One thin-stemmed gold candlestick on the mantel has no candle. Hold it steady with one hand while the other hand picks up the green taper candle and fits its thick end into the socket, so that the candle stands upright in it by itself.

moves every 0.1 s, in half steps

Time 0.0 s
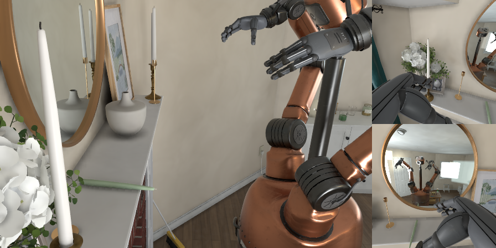C521 R540533518458566437412487545081t513490603i518589604m503590605r489590602e626557574 L547532411447564556574503567081t513510603i518411604m503411605r489410602e642553432

hold
R500494500 L500494500
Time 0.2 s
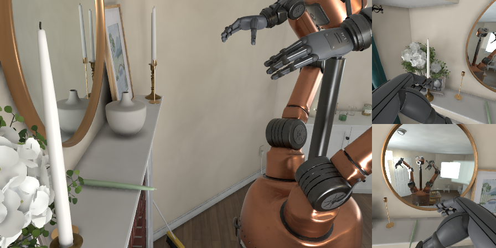C521 R540533518458566437412487545081t513490603i518589604m503590605r489590602e626557574 L547531411447564556574503567081t513510603i518411604m503411605r489410602e642553432

R500480500e500482500 L500480500e500482500
R500464500e500464500 L500464500e500464500
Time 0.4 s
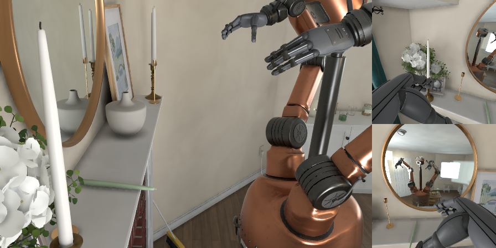C521 R540529518458566437412487545081t513490603i518589604m503590605r489590602e626556573 L547528411447563556574503567081t513510603i518411604m503411605r489410602e642552432

R500456500e500456500 L500456500e500456500
R500460500e500458500 L500460500e500458500
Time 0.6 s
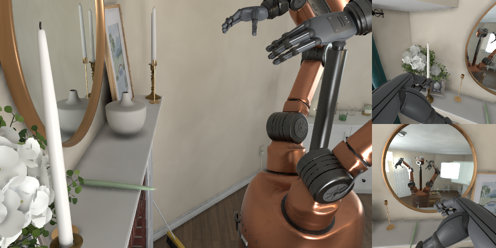C521 R540525518458566437412487545081t513490603i518589604m503590605r489590602e626551573 L547524411447564556574503567081t513510603i518411604m503411605r489410602e642547432

R500468500e502464502 L500468500e504464501
R500484500 L500484500
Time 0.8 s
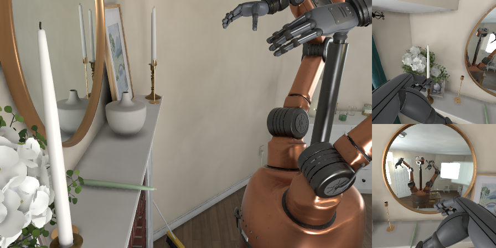C521 R540522518458566437412487545081t513490603i518589604m503590605r489590602e626547574 L547520411447564556574503567081t513510603i518411604m503411605r489410602e642542432

hold
hold
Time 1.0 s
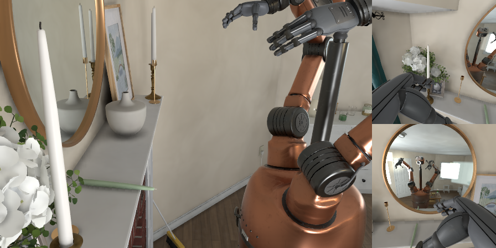C521 R540522518458566437412487545081t513490603i518589604m503590605r489590602e626546574 L547521411447564556574503567081t513510603i518411604m503411605r489410602e643542432

hold
hold
R486516496506496503500t500504501i500496501m500495500r500495500 L484504500t500496501i500504501m500505500r500505500
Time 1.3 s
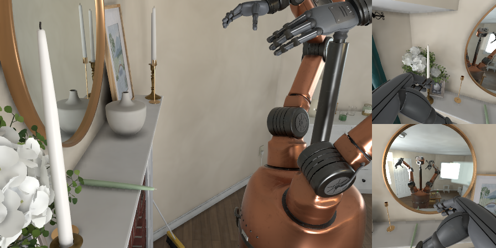C521 R540522518458566437412487545081t513490603i518589604m503590605r489590602e626546574 L547521411447564556574503567081t513510603i518411604m503411605r489410602e642542432

R471538490512492503500t500512501i500488501m500488500r500488500 L466512502500500498500t500489501i500512501m500512500r500512500
R454560484519486506500t500511501i500487501m500488500r500488500 L445522505502502496500t500489501i500513501m500512500r500512500
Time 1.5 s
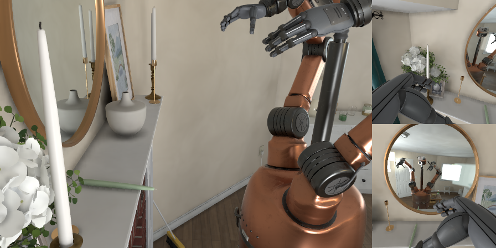C521 R538526517459568439411484542078t513494604i518584605m503585605r490585602e626547574 L544522411447564556574503567078t513506604i518416605m503415605r489415602e641541432

R438574480525480509500t500513500i500488500m500488500r500489500 L427526505t500487500i500512500m500512500r500512500
R434578480527478511500t500511500i500490500m500488500r500488500 L421528504504502499500t500497500i500499500m500501500r500506500
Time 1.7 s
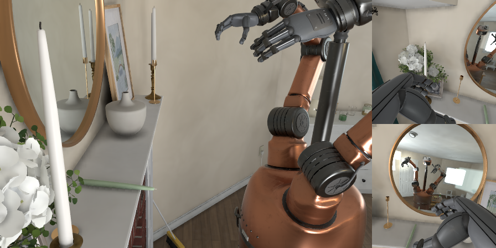C521 R531534515461572442409477534062t513502605i518576606m503577605r490577602e624547575 L537525412448564557575501566062t513499605i518424606m503423605r490423602e638539430

R436576480529478512500t500511500i500490500m500489500r500489500 L423528504504502499500t500488500i500505500m500504500r500506500
R440572480529478512500t500510500i500494500m500497500r500493500 L425528505504502499500t500496500m500505500
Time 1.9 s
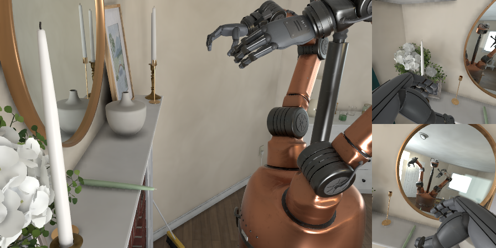C521 R524542513462576447407470523049t513508605i518569606m503570605r490570602e621545576 L528528413449563558575500566059t513496605i518424606m503424605r490426602e633537428

R442570481527478511500t500504500m500496500r500496500 L425528505504502499500i500503500m500505500r500503500
R444568481527478511500t501511498i500493499m500496499e460480497 L425528505504502499500t500498500m500501500
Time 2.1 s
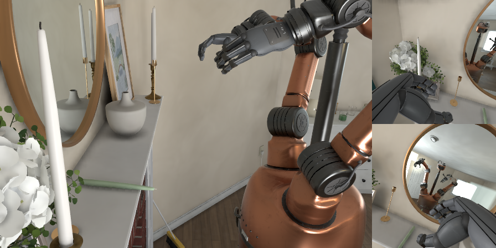C521 R518550511463580452407464512042t513513605i518567606m503569605r490567602e618543575 L520531413450563560576498565051t513491605i518428606m503428605r490428602e628534426

R444566481527478511500t502524494i500485497m500490498 L425530505504502499500t501483498i500508500m500504500
R442566483527478511500t500505500i500496500m500498500 L423530504504502501500t500501500i500502500m500501500
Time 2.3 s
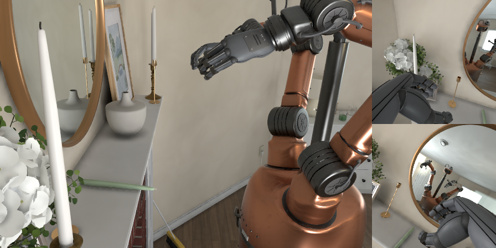C521 R512558509464583457408460500029t513521603i518561605m503564605r490566602e613541574 L512534414451562561576496564047t513488605i518429606m503428605r490429602e623532424

R444566483527478511500t499492502i500505501m500502501 L423530504504502501500t500493499i500505499m500504499
R446566481527476511500m500504501 L425528503506502501500t499509501i500497500m500499500
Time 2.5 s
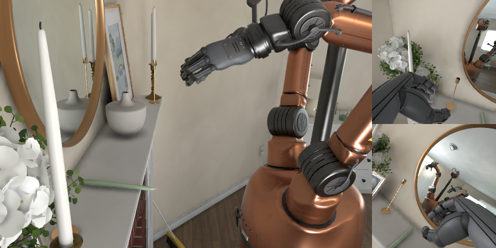C521 R505565507463585463411457488027t513523604i518560605m503564605r490566602e608538572 L503538414452561563577495564042t513486604i518432606m503430605r490429602e617531421

R446564481527476511500t499490501 L427528505506502503500t500506500i500498500m500499500
R446564483527476511500 L427530505504502502500
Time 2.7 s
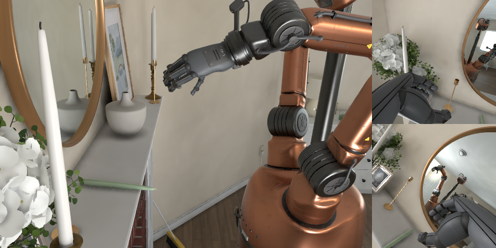C521 R499573505463587468414455475038t512514605i518565606m503566605r490566602e601535568 L495541415452559565578494563046t513489605i518430606m503430605r490429602e610530419

R450562484525478511500 L429528507503502504500
R461546489517482508500 L447522505t500501500
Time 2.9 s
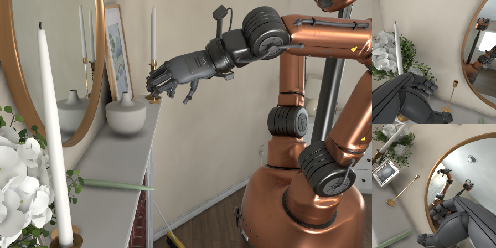C521 R494580503462589474419454463040t512513605i518566606m503566605r490566602e595532563 L487544415452558566578495562049t513492605i518430606m503429605r490429602e604529417

R476528495511490505500 L467514504502500502500
R486518496507492505500 L479508503502500502500
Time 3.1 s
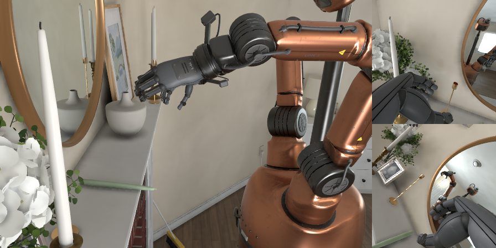C521 R490583502461589476422454457040t512513605i518566606m503566605r490566602e591531561 L482546416452557566578495562050t513492605i518430606m503429605r490429602e601529416

R488518498508492503500e475500493 L483508504
R485518494508492503500e472502496 L480508501502500502500
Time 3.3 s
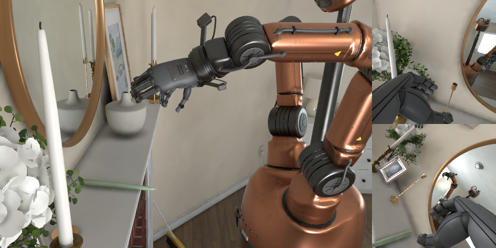C521 R489585502460589478424455454040t512513605i518566606m503566605r490566602e588531561 L481547416451556567578495562050t513492605i518430606m503429605r490429602e599529416

R481520494508492503500e473498489 L475510503
R476524495508492503500e478490467 L473512503502502500500
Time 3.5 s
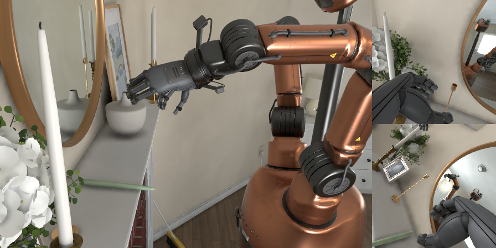C521 R487588502460589479426455450040t512513605i518566606m503566605r490566602e585531559 L478548416451556567578495562050t513492605i518430606m503429605r490429602e596529415

R481520494508492503500e488480436 L475510503
R486518496510492503500e495474409 L478510501502500502500
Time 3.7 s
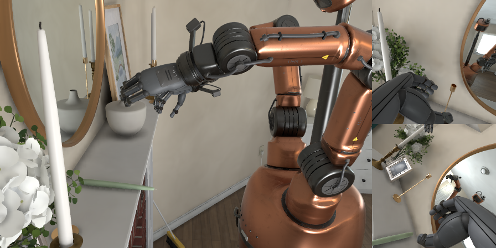C521 R484590501460589480428456447040t512513605i518566606m503566605r490566602e584529553 L475549417452555568579494561050t513492605i518430606m503429605r490429602e594529415

R486518496510492503500 L482508502502500502500
R485522494508492503500 L480510501502500502500
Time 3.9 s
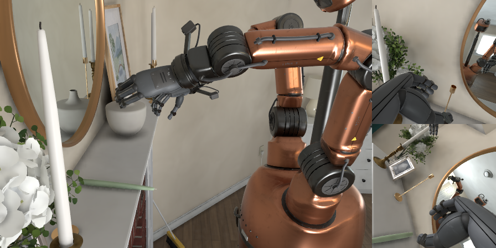C521 R483592501459589482430457443040t512513605i518566606m503566605r490566602e583526542 L473550417451554568579495561050t513492605i518430606m503429605r490429602e592529414

R482524496508492503500 L477510503502500502500
R472532495511488505500 L463516507502502502500
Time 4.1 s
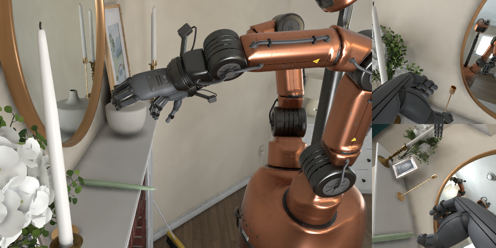C521 R481595500458589484433458439040t512513605i518566606m503566605r490566602e581525535 L471551417451554568579495561050t513492605i518430606m503429605r490429602e590530414

R457550491517482508500 L444526511503502504500
R447566485523476509500 L430536509503502504500
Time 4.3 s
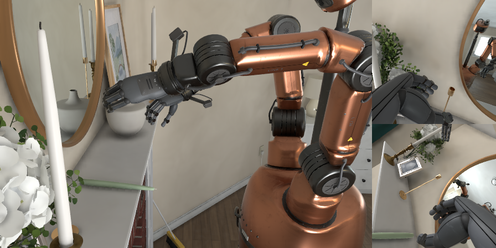C521 R477600499457589486438460432040t512513605i518566606m503566605r490566602e574527526 L465554419450552570580496560050t513492605i518430606m503429605r490429602e584530414

R444572483525474509500e412538416 L426540509503502504500
R444572483525474511500e414546429 L428538511503502506500
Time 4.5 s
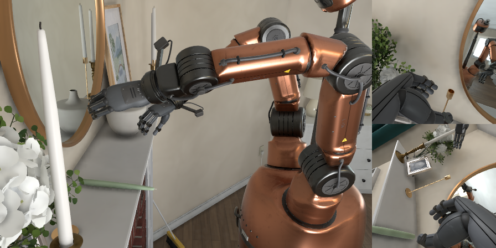C521 R471607497455589491447465423040t512513605i518566606m503566605r490566602e564531517 L457558419450550571580496559050t513492605i518430606m503429605r490429602e577532413

R445570487523474511500e416552443 L432538514503502506500
R445568489523474511500e419558455 L435540516503502506500
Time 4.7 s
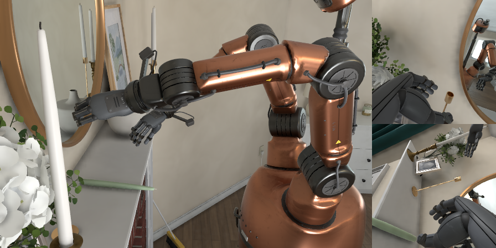C521 R464615495452588494456470415040t512513605i518566606m503566605r490566602e555536510 L449563420450548572581497559050t513492605i518430606m503429605r490429602e569534412

R443570489523472511500e422562462 L435542518503500506500
R441574487523472509500e425568468 L435544518503500504500
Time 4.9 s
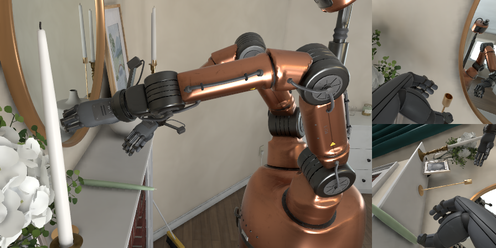C521 R458623494449586496467476409040t512513605i518566606m503566605r490566602e547543506 L442567422449546572581498558050t513492605i518430606m503429605r490429602e562537411

R438576484523474509500e429574473 L435544516503500504500
R439570484521476509500e438572478 L442542515503502504500
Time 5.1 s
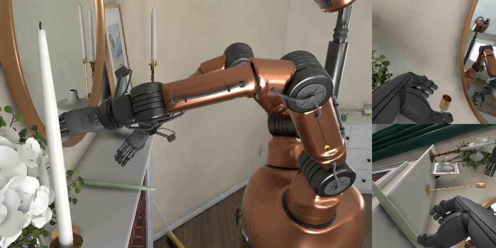C521 R451631493447585499477484404040t512513605i518566606m503566605r490566602e539551503 L435572424448545573581499558050t513492605i518430606m503429605r490429602e555542410

R449558488517478508500 L452536512501502504500
R463544489513484508500 L466526512501500504500
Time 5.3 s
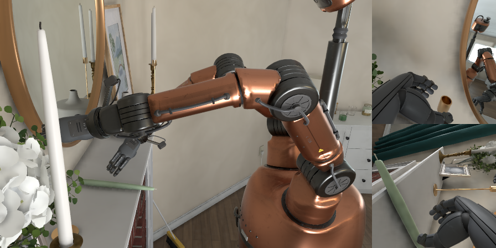C521 R445638491445583500486490401040t512513605i518566606m503566605r490566602e533558501 L429577425449543574582499557050t513492605i518430606m503429605r490429602e550545409

R474532495509490505500 L477518509
R484518496506494503500 L489510507
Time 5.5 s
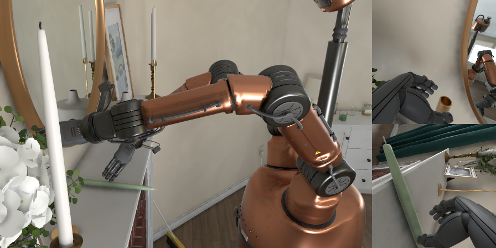C521 R442642490443582501490494401040t512513605i518566606m503566605r490566602e530563501 L426579426448542574582500558050t513492605i518430606m503429605r490429602e547548409

hold
L500500500
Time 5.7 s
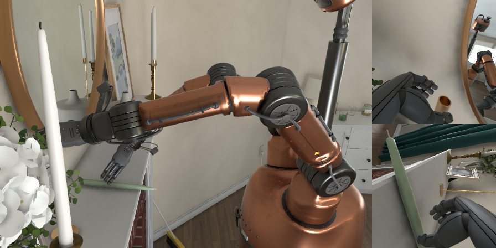C521 R441643490442582501491495401040t512513605i518566606m503566605r490566602e529564501 L425579427448542574582500558050t513492605i518430606m503429605r490429602e546549409

hold
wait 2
L502498502
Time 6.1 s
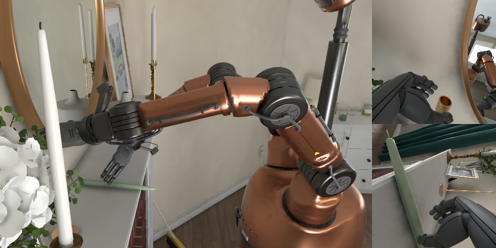C521 R441643490442582501491495401040t512513605i518566606m503566605r490566602e529564501 L425580427448542574582500558050t513492605i518430606m503429605r490429602e546549409

L502496502
R502498502
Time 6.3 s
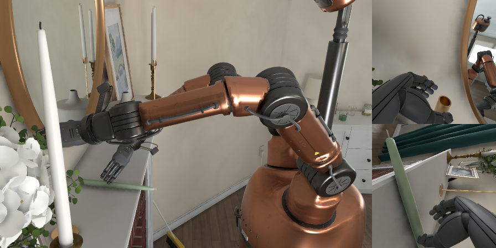C521 R441643490442582501491495401040t512513605i518566606m503566605r490566602e529564501 L425579427448542574582500558050t513492605i518430606m503429605r490429602e546548409

hold
hold
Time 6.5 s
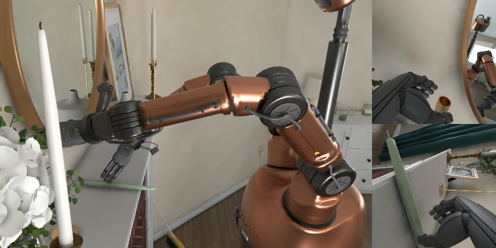C521 R441643490442582501491495401040t512513605i518566606m503566605r490566602e529564501 L425579427448542574582500558050t513492605i518430606m503429605r490429602e546548409

hold
R500500500t501505500i500497500m500499500r500495500 L502500502t500496500i500501500m500501500r500505500
R500504500t502519496i500490498m500495499 L500504502t501483498i500509499m500505499
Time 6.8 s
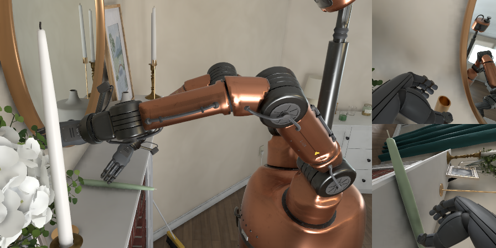C521 R441643490442582501491495401037t512515605i518564606m503565605r490564602e529564501 L425579427448542574582500558048t513490605i518430606m503430605r490431602e546548409

R498506500t501506499i500497499m500499500 L499508504t500496500i500502500m500501500
R498508500t501518495i500489498m500494499 L499510504t501481496i500512498m500507499
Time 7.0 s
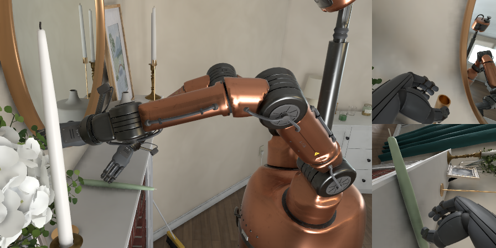C521 R440644490442582501491495401025t513524603i518559604m503563605r490562602e529565501 L425580427448542574582500558037t513483604i518435605m504432605r490433602e546549409

R500508500t499494502i500502501m500498501 L498510504t499505500i500499500m500502500
R500508500 L498508504m500502500
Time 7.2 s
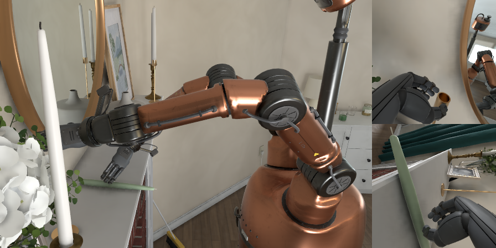C521 R440645490442582501491495401020t513526603i518557605m503561605r490561602e528565501 L425582428448542574582500558030t513479603i518438605m504435605r490434602e546549408

R500508500 L499508506
R502506500 L499508506t500505501
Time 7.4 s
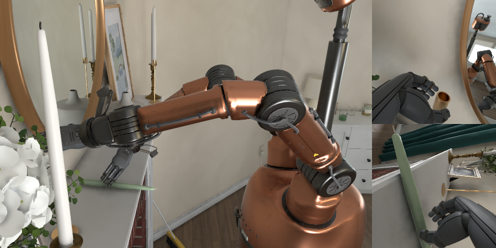C521 R440646490442582501491495401029t512520605i518560605m503561606r490561602e528566501 L425583428448542574582500558039t512486604i518435605m504435605r490434602e545550408

R502506500t500498500 L498508504
R502508500 L498508504
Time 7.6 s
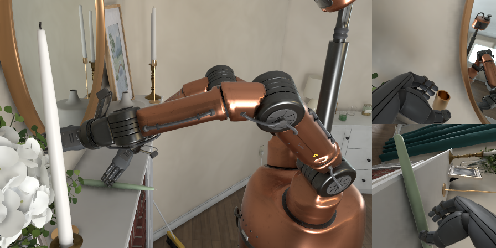C521 R440647490442582501491495401030t512519605i518561605m503561606r490561602e528566501 L424584429448542574582500558040t512487604i518434605m504435605r490434602e545550408

R500508500 L497508506
R500508500 L497506506
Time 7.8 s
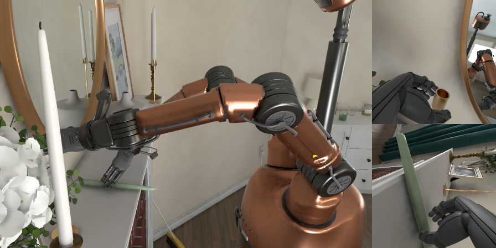C521 R440647490442582501491495401030t512518605i518561605m503561606r490561602e527567501 L424584429448542574582500558040t512487605i518434605m504435605r490434602e544551407

R500506500 L498506504
R502506500 L499508504
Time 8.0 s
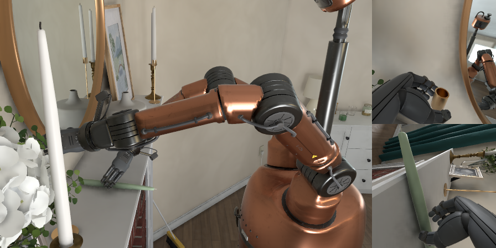C521 R440648490442582501491495401030t512518605i518561605m503561606r490561602e527567501 L423585430448542574581500558040t512487605i518434605m504435605r490434602e544551407

R502506500 L499506504
R502508500
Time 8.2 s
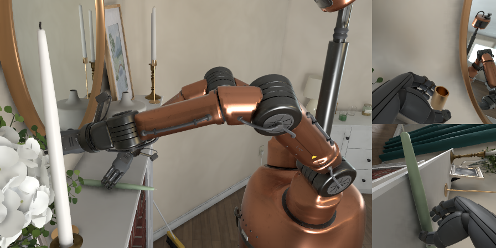C521 R440649490442582501491495401030t512518605i518561605m503561606r490561602e527567501 L423586430448542574581500558040t512487605i518434605m504435605r490434602e544552407

R500506500
R500506500
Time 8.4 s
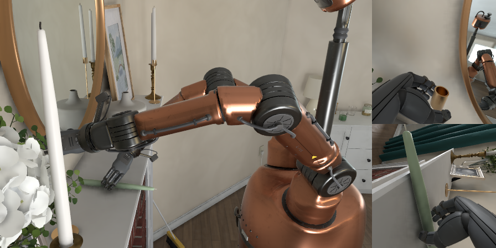C521 R440650490442582501491495401030t512518605i518561605m503561606r490561602e527568501 L423586430448542574582500558040t512487605i518434605m504435605r490434602e544552407

R502506500
R500498500
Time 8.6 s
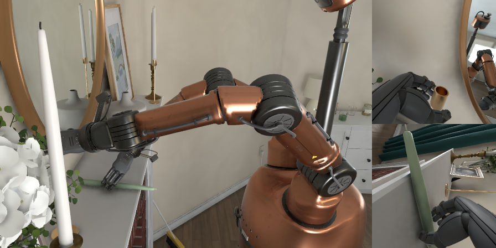C521 R440650490442582500491494401030t512518605i517561605m503561606r490561602e527568501 L423586430448542574582500558040t512487605i518434605m504435605r490434602e544552407

R500498502
hold
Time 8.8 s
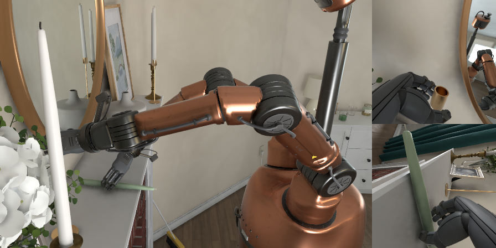C521 R440650490442582501491495401030t512518605i518561605m503561606r490561602e527568501 L423586430448542574582500558040t512487605i518434605m504435605r490434602e544552407

hold
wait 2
Rt500506500i500494500m500494500r500495500 Lt500494500i500505500m500504500r500505500
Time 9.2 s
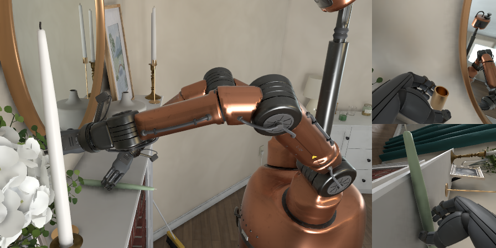C521 R440650490442582501491495401030t512518605i518561605m503561606r490561602e527568501 L423586430448542574582500558040t512487605i518434605m504435605r490434602e544552407

hold
Ri500494500m500494500r500494500 Lm500504500r500505500
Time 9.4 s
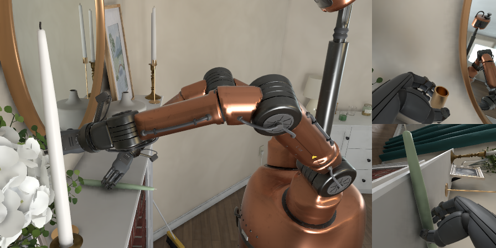C521 R440650490442582501491495401021t512523605i517557606m503556606r490557602e527568501 L423586430448542574582500558032t513483605i518438605m504438605r490438602e544552407

R502500500t500505500i500494500m500494500r500494500 Lt500495500i500505500m500504500r500505500
Rt500504500i500494500m500494500r500494500 Lt500495500i500505500m500504500r500505500
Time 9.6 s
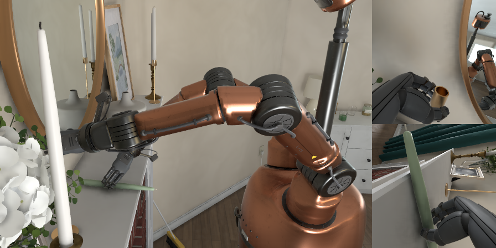C521 R440650490442582501491495401017t512525605i517554606m503553606r490554602e527568501 L423586430448542574582500558028t513481605i518441605m504440605r490440602e544552407

Rt500505500i500493500m500494500r500494500 Lm500504500r500505500
Rt500500499i500493499m500499499r500494500 Lt500498500i500505500m500504500r500505500
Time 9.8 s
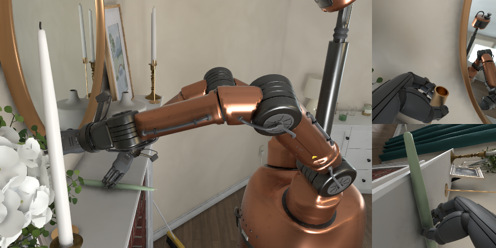C521 R440649490442582501491495401014t512525605i517552606m503551606r490550602e527568501 L423586430448542574582500558025t513479605i518442605m504441605r490443602e544552407

Rt500504499i500497499m500498499r500494500 Lt500498499i500501500m500499500r500504500
Rt501510497i500496498m500497498 Lt500493498i500503499m500500499
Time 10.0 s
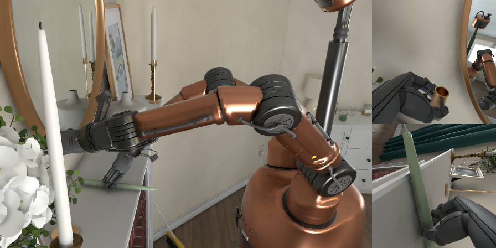C521 R440650490442582501491495401015t512524605i517551606m503551606r490547603e527568501 L423586430448542574582500558025t513480605i518443606m504441605r490446602e544552407

Rt501512497i500496498 Lt501490498i500503499m500501500
Ri500495498m500497499 Li500504499m500502500
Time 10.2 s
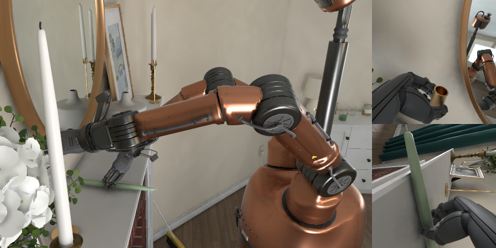C521 R440650490442582501491495401013t513526605i517552606m503551606r490545602e527568501 L423586430448542574582500558023t513477604i518443605m503441605r490446602e544552407

Ri500494498 Li500505499
Li499506499m500504499r500501500
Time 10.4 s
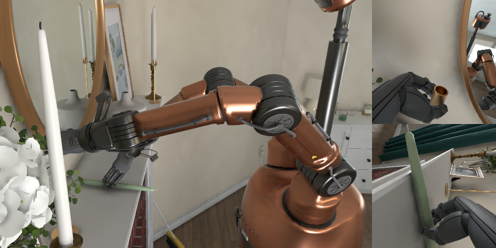C521 R440650490442582501491495401013t513526605i517552606m503551606r490545602e527568501 L423586430448542574582500558023t513477604i518443605m503441605r490447602e544552407

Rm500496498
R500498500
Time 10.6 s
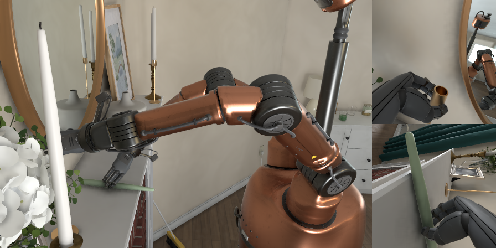C521 R440650490442582501491495401013t513526605i517552606m503551605r490545602e527568501 L423586430448542574582500558022t513477604i517443606m503442605r490447602e544552407

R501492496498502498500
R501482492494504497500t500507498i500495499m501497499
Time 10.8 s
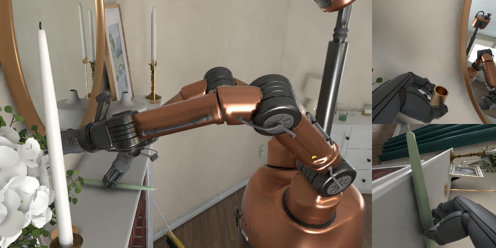C521 R440649490443582500490494401013t513526605i518552606m503551605r490545602e527568501 L423586430448542574582500558022t513477605i517443606m503442605r490447602e544552407

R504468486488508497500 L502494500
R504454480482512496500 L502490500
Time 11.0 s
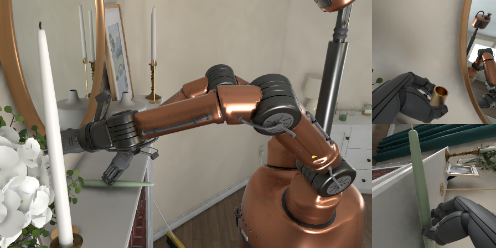C521 R441645488444583498486489402012t512526604i518552606m504550605r490545602e528566501 L423585430448542574582500558022t512477605i517443606m503442605r490447602e544552407

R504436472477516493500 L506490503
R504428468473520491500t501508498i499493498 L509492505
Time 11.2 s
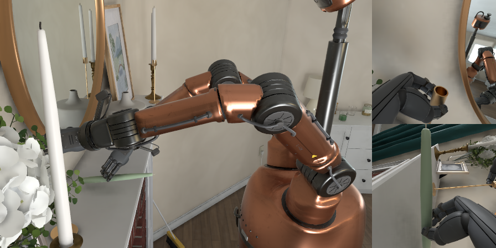C521 R441638484447584494480480404012t512526604i518552606m504550605r490545602e530562502 L424585430448542574582500558022t512477605i517443606m503442605r490447602e544551408

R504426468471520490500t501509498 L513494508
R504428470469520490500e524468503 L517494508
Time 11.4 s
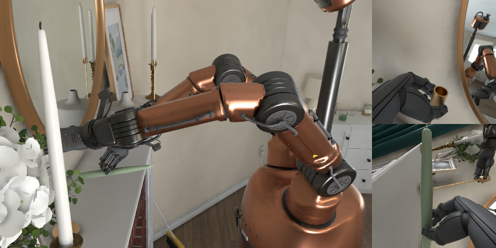C521 R441630481449585488471470409012t512526604i517552606m504550605r490545602e533558503 L425584431448542574582500558022t512477605i517443606m503442605r490447602e545551407

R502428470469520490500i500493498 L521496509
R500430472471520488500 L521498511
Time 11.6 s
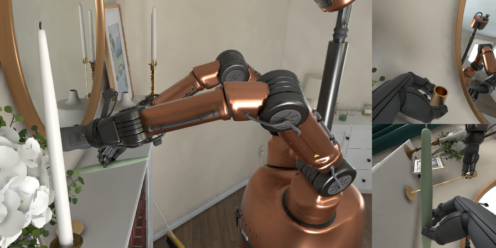C521 R441622477452586482463462415012t512526605i518552606m504550605r490545602e535554503 L427584432448542574582500558022t512477605i517443606m503442605r490447602e547550406

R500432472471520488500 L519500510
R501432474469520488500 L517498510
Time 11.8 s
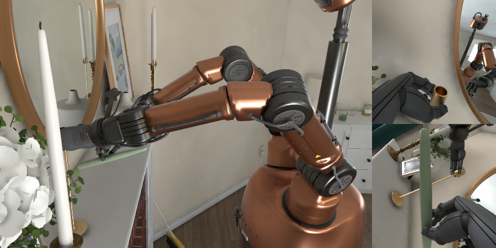C521 R441615474454586476455455423012t512526605i518552606m504550605r490545602e538551504 L429584433448542574581500558022t512477605i517443606m503442605r490447602e548549405

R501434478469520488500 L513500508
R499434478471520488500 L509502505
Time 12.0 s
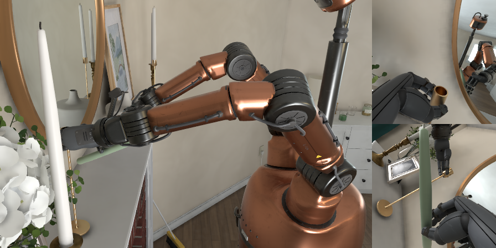C521 R441608471456585470447449433012t512526605i518552606m504550605r490545602e540548506 L430584434448542574581500558022t512477605i517443606m503442605r490447602e549549405

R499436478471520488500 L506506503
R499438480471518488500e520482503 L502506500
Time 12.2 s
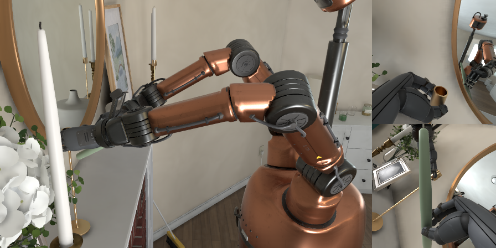C521 R441601469458583464440444443012t512526605i518552606m504550605r490545602e542546507 L430585434448542574581500558022t512477605i517443606m503442605r490447602e550549404

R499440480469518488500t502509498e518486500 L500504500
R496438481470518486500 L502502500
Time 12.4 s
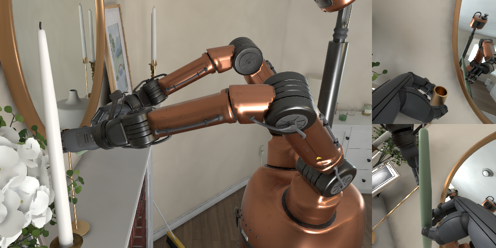C521 R441595466459580457433441454012t512526605i518552606m504550605r490545602e544544507 L430586434448542574581500558022t512477605i517443606m503442605r490447602e549550403

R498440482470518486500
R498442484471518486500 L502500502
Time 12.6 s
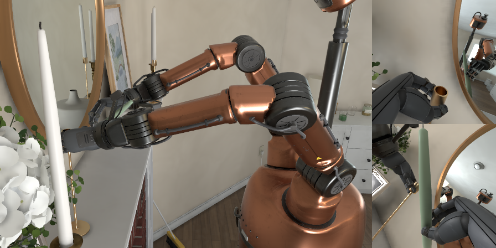C521 R440588464460577451427441465012t512526605i518552606m504550605r490545602e546543508 L430586434448542574581500558022t513477605i517443606m503442605r490447602e550550403

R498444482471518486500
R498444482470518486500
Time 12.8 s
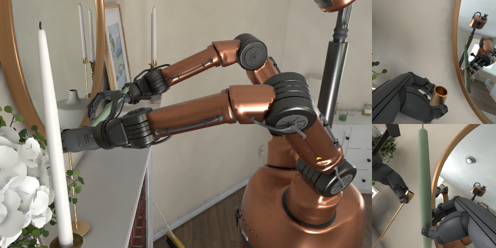C521 R440582462461574445422441477012t512526605i518552606m504550605r490545602e548541509 L430586434448542574582500558022t513477605i517443606m503442605r490447602e549550403

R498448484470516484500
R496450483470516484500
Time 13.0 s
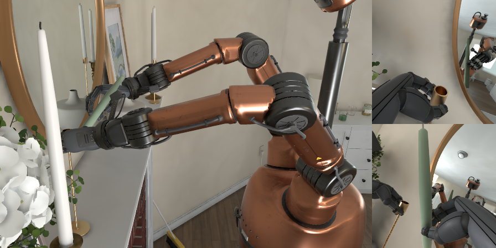C521 R440576460462569439418444488012t512526605i518552606m504550605r490545602e549540510 L430586434448542574582500558022t513477605i517443606m503442605r490447602e549550403

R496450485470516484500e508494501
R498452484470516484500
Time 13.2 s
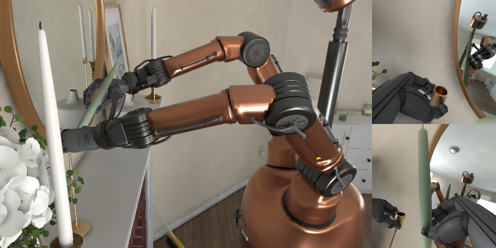C521 R439571458462565434414449500012t512526605i518552606m504550605r490545602e549540510 L430586434448542574582500558022t513477605i517443606m503442605r490447602e549550403

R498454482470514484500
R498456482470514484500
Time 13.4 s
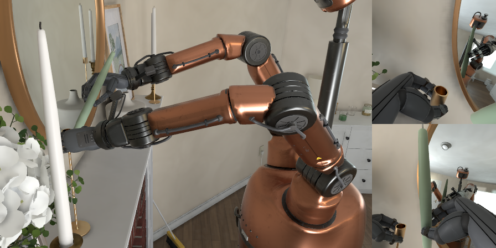C521 R439566456462559429411455510012t512526605i518552606m504550605r490545602e550539511 L430586434448542574582500558022t513477605i517443606m503442605r490447602e549550403

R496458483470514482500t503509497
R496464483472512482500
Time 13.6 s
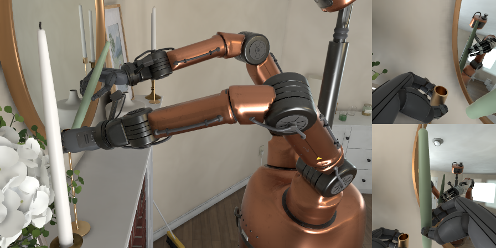C521 R439561454462553424409463519012t513526605i518552606m504550605r490545602e549539513 L430586434448542574582500558022t513477605i517443606m503442605r490447602e549550403

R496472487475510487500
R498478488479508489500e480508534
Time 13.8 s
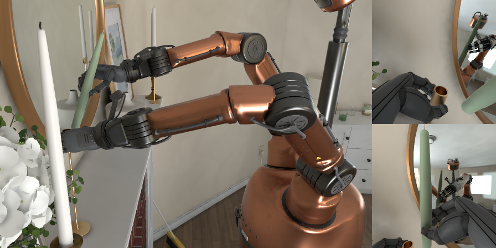C521 R438559452462548421408469525012t513526604i518552606m504549605r490545602e548539515 L430586434448542574582500558022t513477605i517443606m503442605r490447602e549550403

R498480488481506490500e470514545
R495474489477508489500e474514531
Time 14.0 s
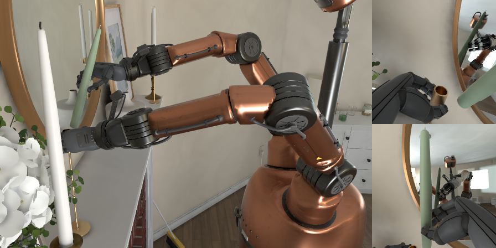C521 R437556451461544419408475530012t514526604i518552606m504549605r490545602e544541520 L430586434448542574581500558022t513477605i517443606m503442605r490447602e549550403

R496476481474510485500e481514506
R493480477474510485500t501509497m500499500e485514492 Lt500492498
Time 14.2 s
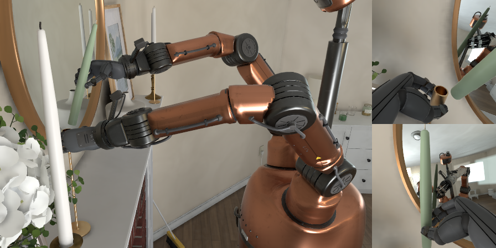C521 R437554449461538416408484536012t514526604i518552606m504549605r490545602e542542521 L430586435448542574581500558022t513477605i517443606m503442605r490447602e549550403

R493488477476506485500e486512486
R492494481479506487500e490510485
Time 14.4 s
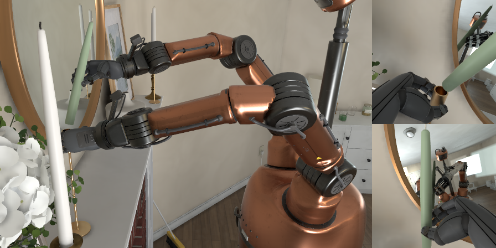C521 R436553446461533414408492539012t513527604i518552606m504550605r490545602e541544520 L430586434448542574582500558022t512477604i517443606m503442605r490447602e549550403

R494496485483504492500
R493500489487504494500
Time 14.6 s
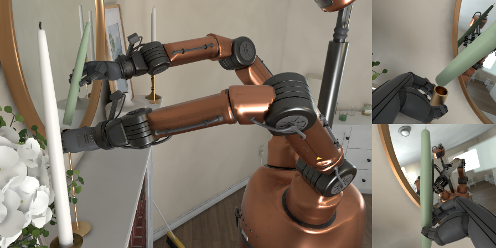C521 R435553445460529413409497541012t513527604i518552606m504550605r490545602e540545518 L430586434448542574582500558022t512477604i517443606m503442605r490447602e549550403

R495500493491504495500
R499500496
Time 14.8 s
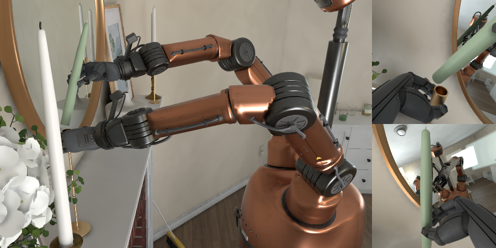C521 R434553444459527413409500542012t513527604i518552606m504550605r490545602e539545517 L430586434448542574582500558022t512477604i517443606m503442605r490447602e549550403

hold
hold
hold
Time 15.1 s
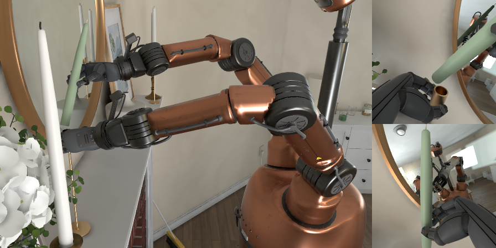C521 R434553444459527413409500542012t513527604i518552606m504550605r490545602e539546517 L430586434448542574582500558022t512477604i517443606m503442605r490447602e549550403

hold
R500500502504500501500
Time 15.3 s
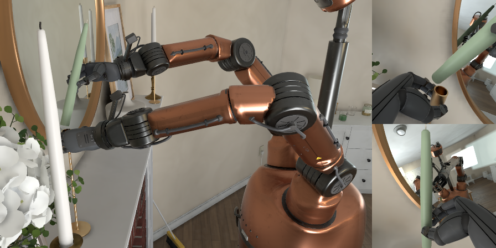C521 R434553444459527413409500542012t513527604i518552606m504550605r490545602e539546517 L430586434448542574581500558022t512477604i517443606m503442605r490447602e549550403

R499504504510500499500
R499508504514502500500
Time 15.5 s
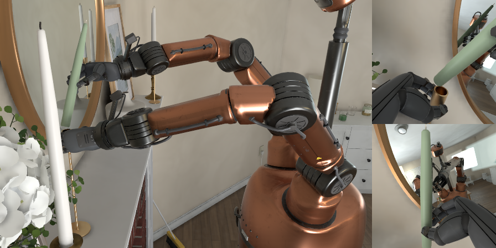C521 R434554445459531414409498542012t513527604i518552606m504550605r490545602e539546517 L430586434448542574582500558022t512477604i517443606m503442605r490447602e549550403

R499508506512502500500
R502508502
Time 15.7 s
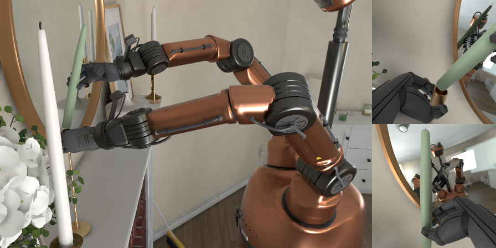C521 R434555445459535416410497543012t513527604i518552606m504550605r490545602e538546517 L430586434448542574582500558022t512477604i517443606m503442605r490447602e549550403

R502510502502500500500
R504506502
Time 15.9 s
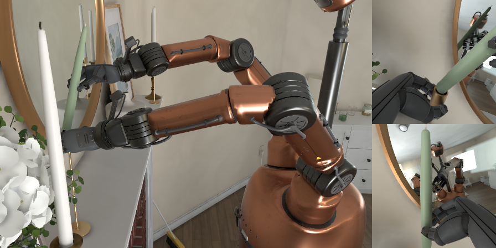C521 R434556445459535416410496543012t513527604i518552606m504550605r490545602e539546517 L430586434448542574582500558022t512477604i517443606m503442605r490447602e549550403

R503502504502500500500
R500496500506500497500
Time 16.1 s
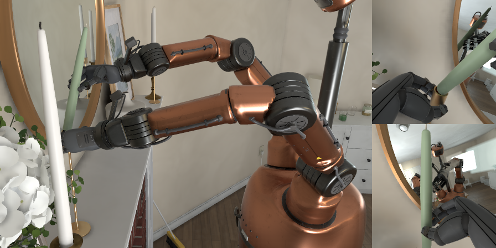C521 R434556445459536416410496543012t513527604i518552606m504550605r490545602e539546518 L430586434448542574582500558022t512477604i517443606m503442605r490447602e549550403

R497494494513500494500t502508498i499492497
R495494491515500494500
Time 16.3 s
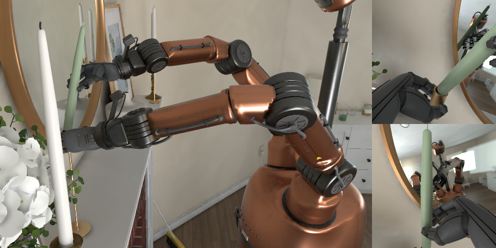C521 R434556445460542418410496542012t513526604i518552606m504550605r490545602e537548517 L430586434448542574581500558022t512477604i517443606m503442605r490447602e549550403

R495494489513500494500
R498494488513500496500
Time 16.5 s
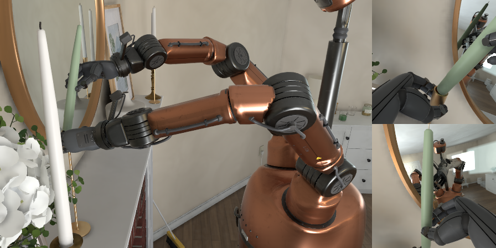C521 R433555444461547421409496542012t513526604i517552606m504549605r490545602e535550516 L430586434448542574582500558022t512477604i517443606m503442605r490447602e549550403

R497496490513500496500
R497494490511500495500
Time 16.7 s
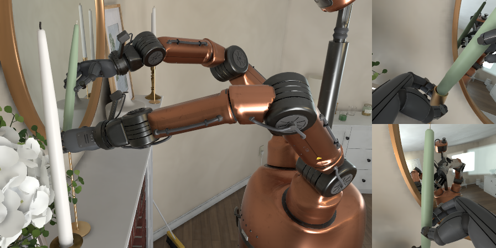C521 R433555442462551423409496542012t513526604i517552606m504549605r490545602e534552513 L430586434448542574581500558022t512477604i517443606m503442605r490447602e549550403

R495494489511500495500
R495498489511500495500
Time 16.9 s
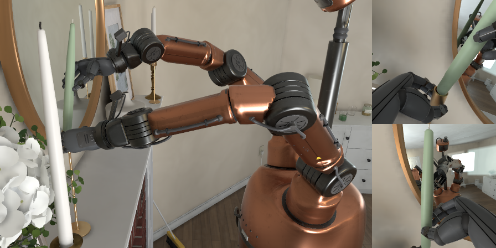C521 R432555441463555425409496542012t513526604i517552606m504549605r490545602e532555509 L430586434448542574581500558022t512477604i517443606m503442605r490447602e549550403

R497502492509500495500
R499502494
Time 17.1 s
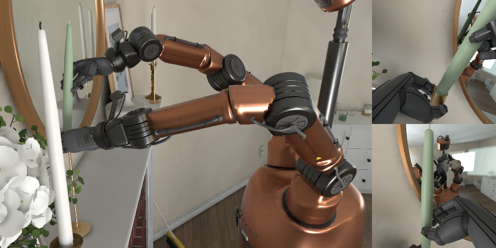C521 R432555440464558427409496542012t513526604i517552606m504549605r490545602e531558506 L430586434448542574582500558022t512477604i517443606m503442605r490447602e549550403

R499502494500502500500
R497504492496500503500
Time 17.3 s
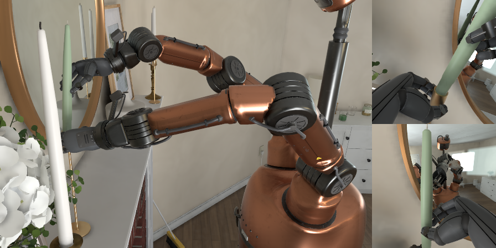C521 R431556440463557427409496542012t513526604i517552606m504549605r490545602e531559504 L430586434448542574581500558022t512477604i517443606m503442605r490447602e549550403

R497506492496500503500
R497504494496500501500
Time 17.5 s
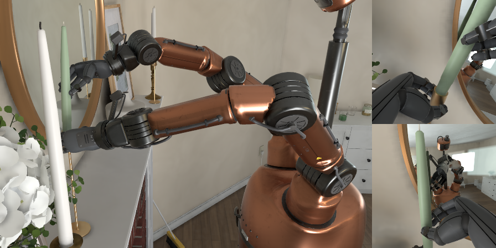C521 R431556439463555426409496542012t513526604i517552606m504549605r490545602e531559504 L430586434448542574581500558022t512477604i517443606m503442605r490447602e549550403

R499506492494500501500
R499508494494500503500
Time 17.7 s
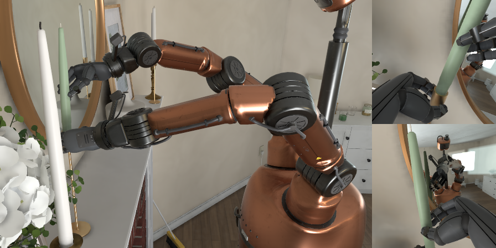C521 R431557438463553424409496542012t513526604i517552606m504550605r490545602e531559504 L430586434448542574581500558022t512477604i517443606m503442605r490447602e549550403

R499508496
R498510498498500502500
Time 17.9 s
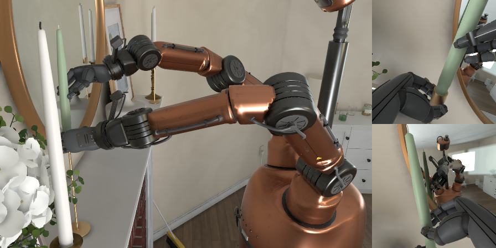C521 R430558437462552424409496542012t513526604i517552606m504550605r490545602e531559505 L430586434448542574581500558022t512477604i517443606m503442605r490447602e549550403

R501510496496500501500
R500510498
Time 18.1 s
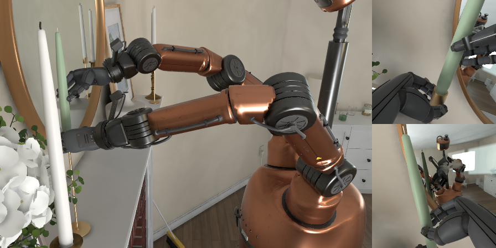C521 R430560437462551423409496542012t513526604i517552606m504550605r490545602e531558506 L430586434448542574582500558022t512477604i517443606m503442605r490447602e549550403

R500508500
R500510500
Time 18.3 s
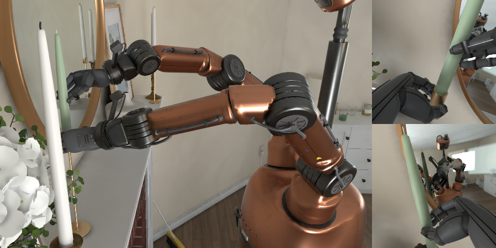C521 R430561437462551423409496542012t513526604i517552606m504550605r490545602e531558506 L430586434448542574582500558022t512477604i517443606m503442605r490447602e549550403

R502510500
hold
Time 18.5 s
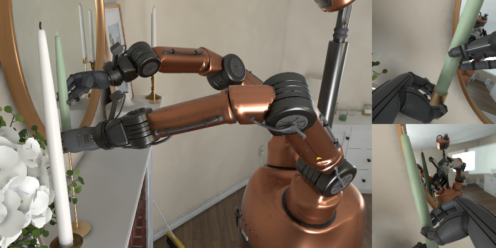C521 R430561437462551423409496542012t514526604i517552605m504550605r490545602e531558507 L430586434448542574582500558022t512477604i517443606m503442605r490447602e549550403

hold
Rt500509498
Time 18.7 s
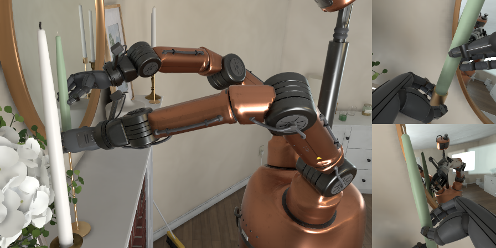C521 R430561437462551423409496542012t514526604i517552605m504550605r490545602e531557507 L430586434448542574582500558022t512477604i517443606m503442605r490447602e549550403

hold
Rt500507499i500495499m500499500 Lt500495499i500505499m500503499
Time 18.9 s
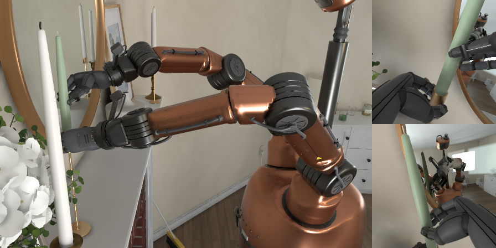C521 R430561437462551423409496542012t514526605i517552605m504550605r490545602e531557507 L430586434448542574582500558022t512477604i517443606m503442605r490447602e549550403

R500502500t500502499i500498499 L502500500t500498500i500502500m500501500
R502502502t500499500i500501500m500501500r500501500 L502500498t500501500i500499500m500499500r500499500
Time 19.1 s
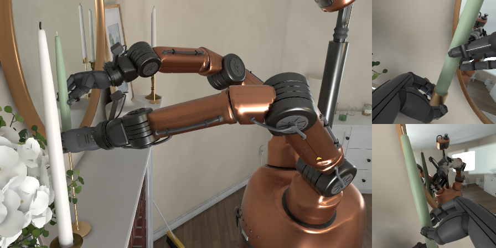C521 R430562437462551423409496542013t514525605i518552606m504550605r490545602e531557507 L430586434448542574582500558023t512478605i517443606m503441605r490447602e549550403

R501502504t500497500i500503500m500503500r500504500 L502500496t500503500i500497500m500497500r500496500
R503500506t500495500i500505500m500506500r500506500 L505500495t500505500i500495500m500495500r500494500
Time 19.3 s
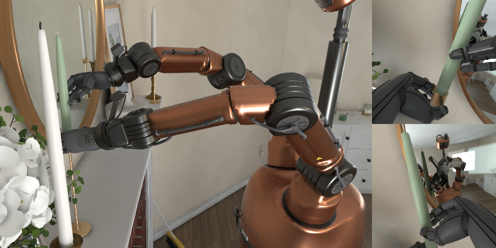C521 R430562437462551423409496542016t514524605i518554606m504551605r490547602e531557508 L431586434448542574582500558026t512480605i517441606m503440605r490445602e550550402

R507498511t499483499i500517499m500518500r500518500 L509500491t500518499i500482499m500484499r500484500
R514496518t499479499i500522499m500523500r500524500 L516498486t500518500m500485500r500480500
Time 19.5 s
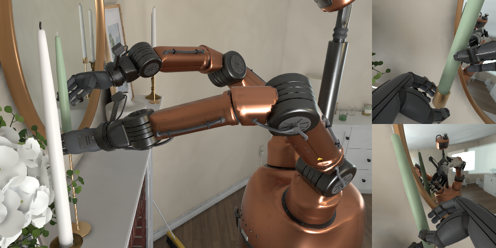C521 R431562439462551423409496542033t513516605i518562605m504561606r489556603e532556509 L432586433448542574582500558043t512488605i517432606m503432605r490437602e550550402

R524498531t499483500i500518500 L529496477t500514500r500483500
R535496543i500509500r500513500 L544496473t500506500i500496500
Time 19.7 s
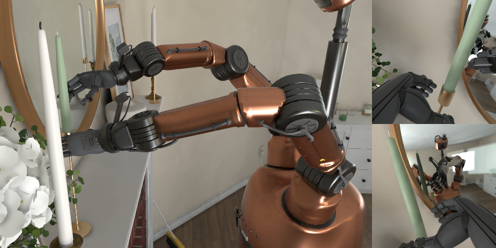C521 R434562442462551423409496542057t513504605i518575605m504573605r490570603e534552513 L435586430447542574581500558059t512497605i517425605m503425605r490426602e553550399

R552496555t500497500r500508499 L564492470
R565498561e560438566 L578492472
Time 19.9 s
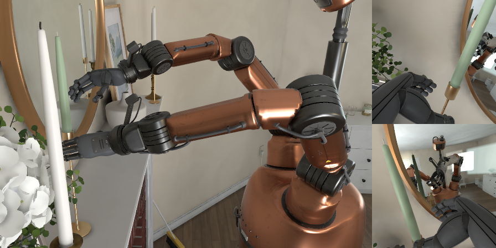C521 R439562449461551423410496542060t513503605i518576605m504575605r489574602e540545519 L442585426447542574581500558060t512497605i517424605m503424605r490424602e559549395

R566500555e557450558 L575492479
R555502543r500501500 L562492488
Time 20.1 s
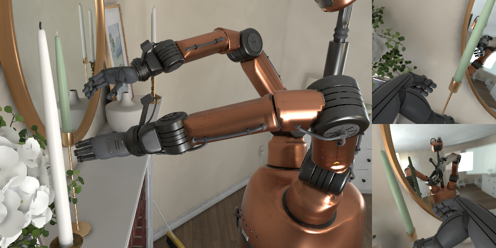C521 R446562454461550423410496542060t513503604i518576605m504575605r489576602e546539526 L451584425447542574581500558060t512497605i517424605m503424605r490424602e567548392

R539502529 L543494495
R526502517 L527498497
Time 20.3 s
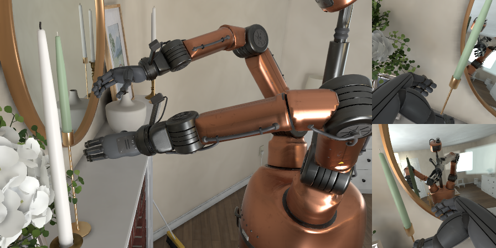C521 R450562457461551423410496542060t513503604i518576605m504575605r489576602e551536529 L455583424447542574581500558060t512497605i517424605m503424605r490424602e572547390

R511502507 L512500500
L504500499
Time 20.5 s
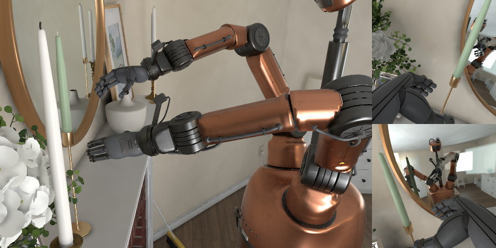C521 R451562458462551423410496542060t513503604i518576605m504575605r489576602e552535530 L456583424447542574581500558060t512497605i517424605m503424605r490424602e574547390

hold
hold
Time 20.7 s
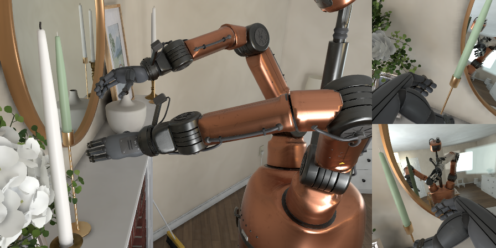C521 R451562458462551423409496542060t513503604i518576605m504575605r489576602e552535530 L456583424447542574581500558060t512497605i517424605m503424605r490424602e574547390

hold
hold
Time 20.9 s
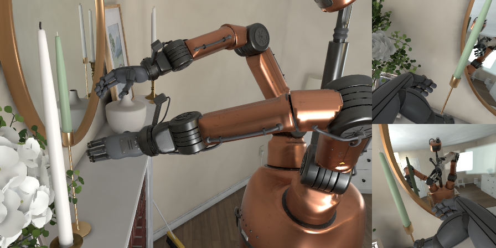C521 R451562458462551423410496542060t513503604i518576605m504575605r489576602e552535530 L456583424447542574581500558060t512497605i517424605m503424605r490424602e574547390

hold
hold
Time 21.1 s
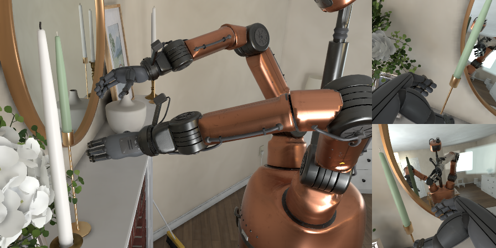C521 R451562458462551423410496542060t513503604i518576605m504575605r489576602e552535530 L456583424447542574581500558060t512497605i517424605m503424605r490424602e574547390

hold
hold
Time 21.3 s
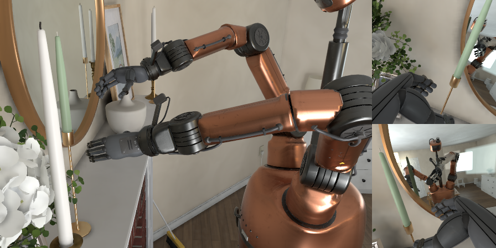C521 R451562458462551423409496542060t513503604i518576605m504575605r489576602e552535530 L456583424447542574581500558060t512497605i517424605m503424605r490424602e574547390

hold
hold
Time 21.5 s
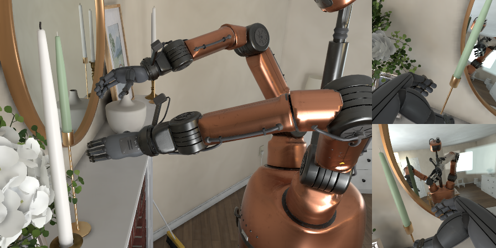C521 R451562458462551423409496542060t513503604i518576605m504575605r489576602e552535530 L456583424447542574581500558060t512497605i517424605m503424605r490424602e574547390

done
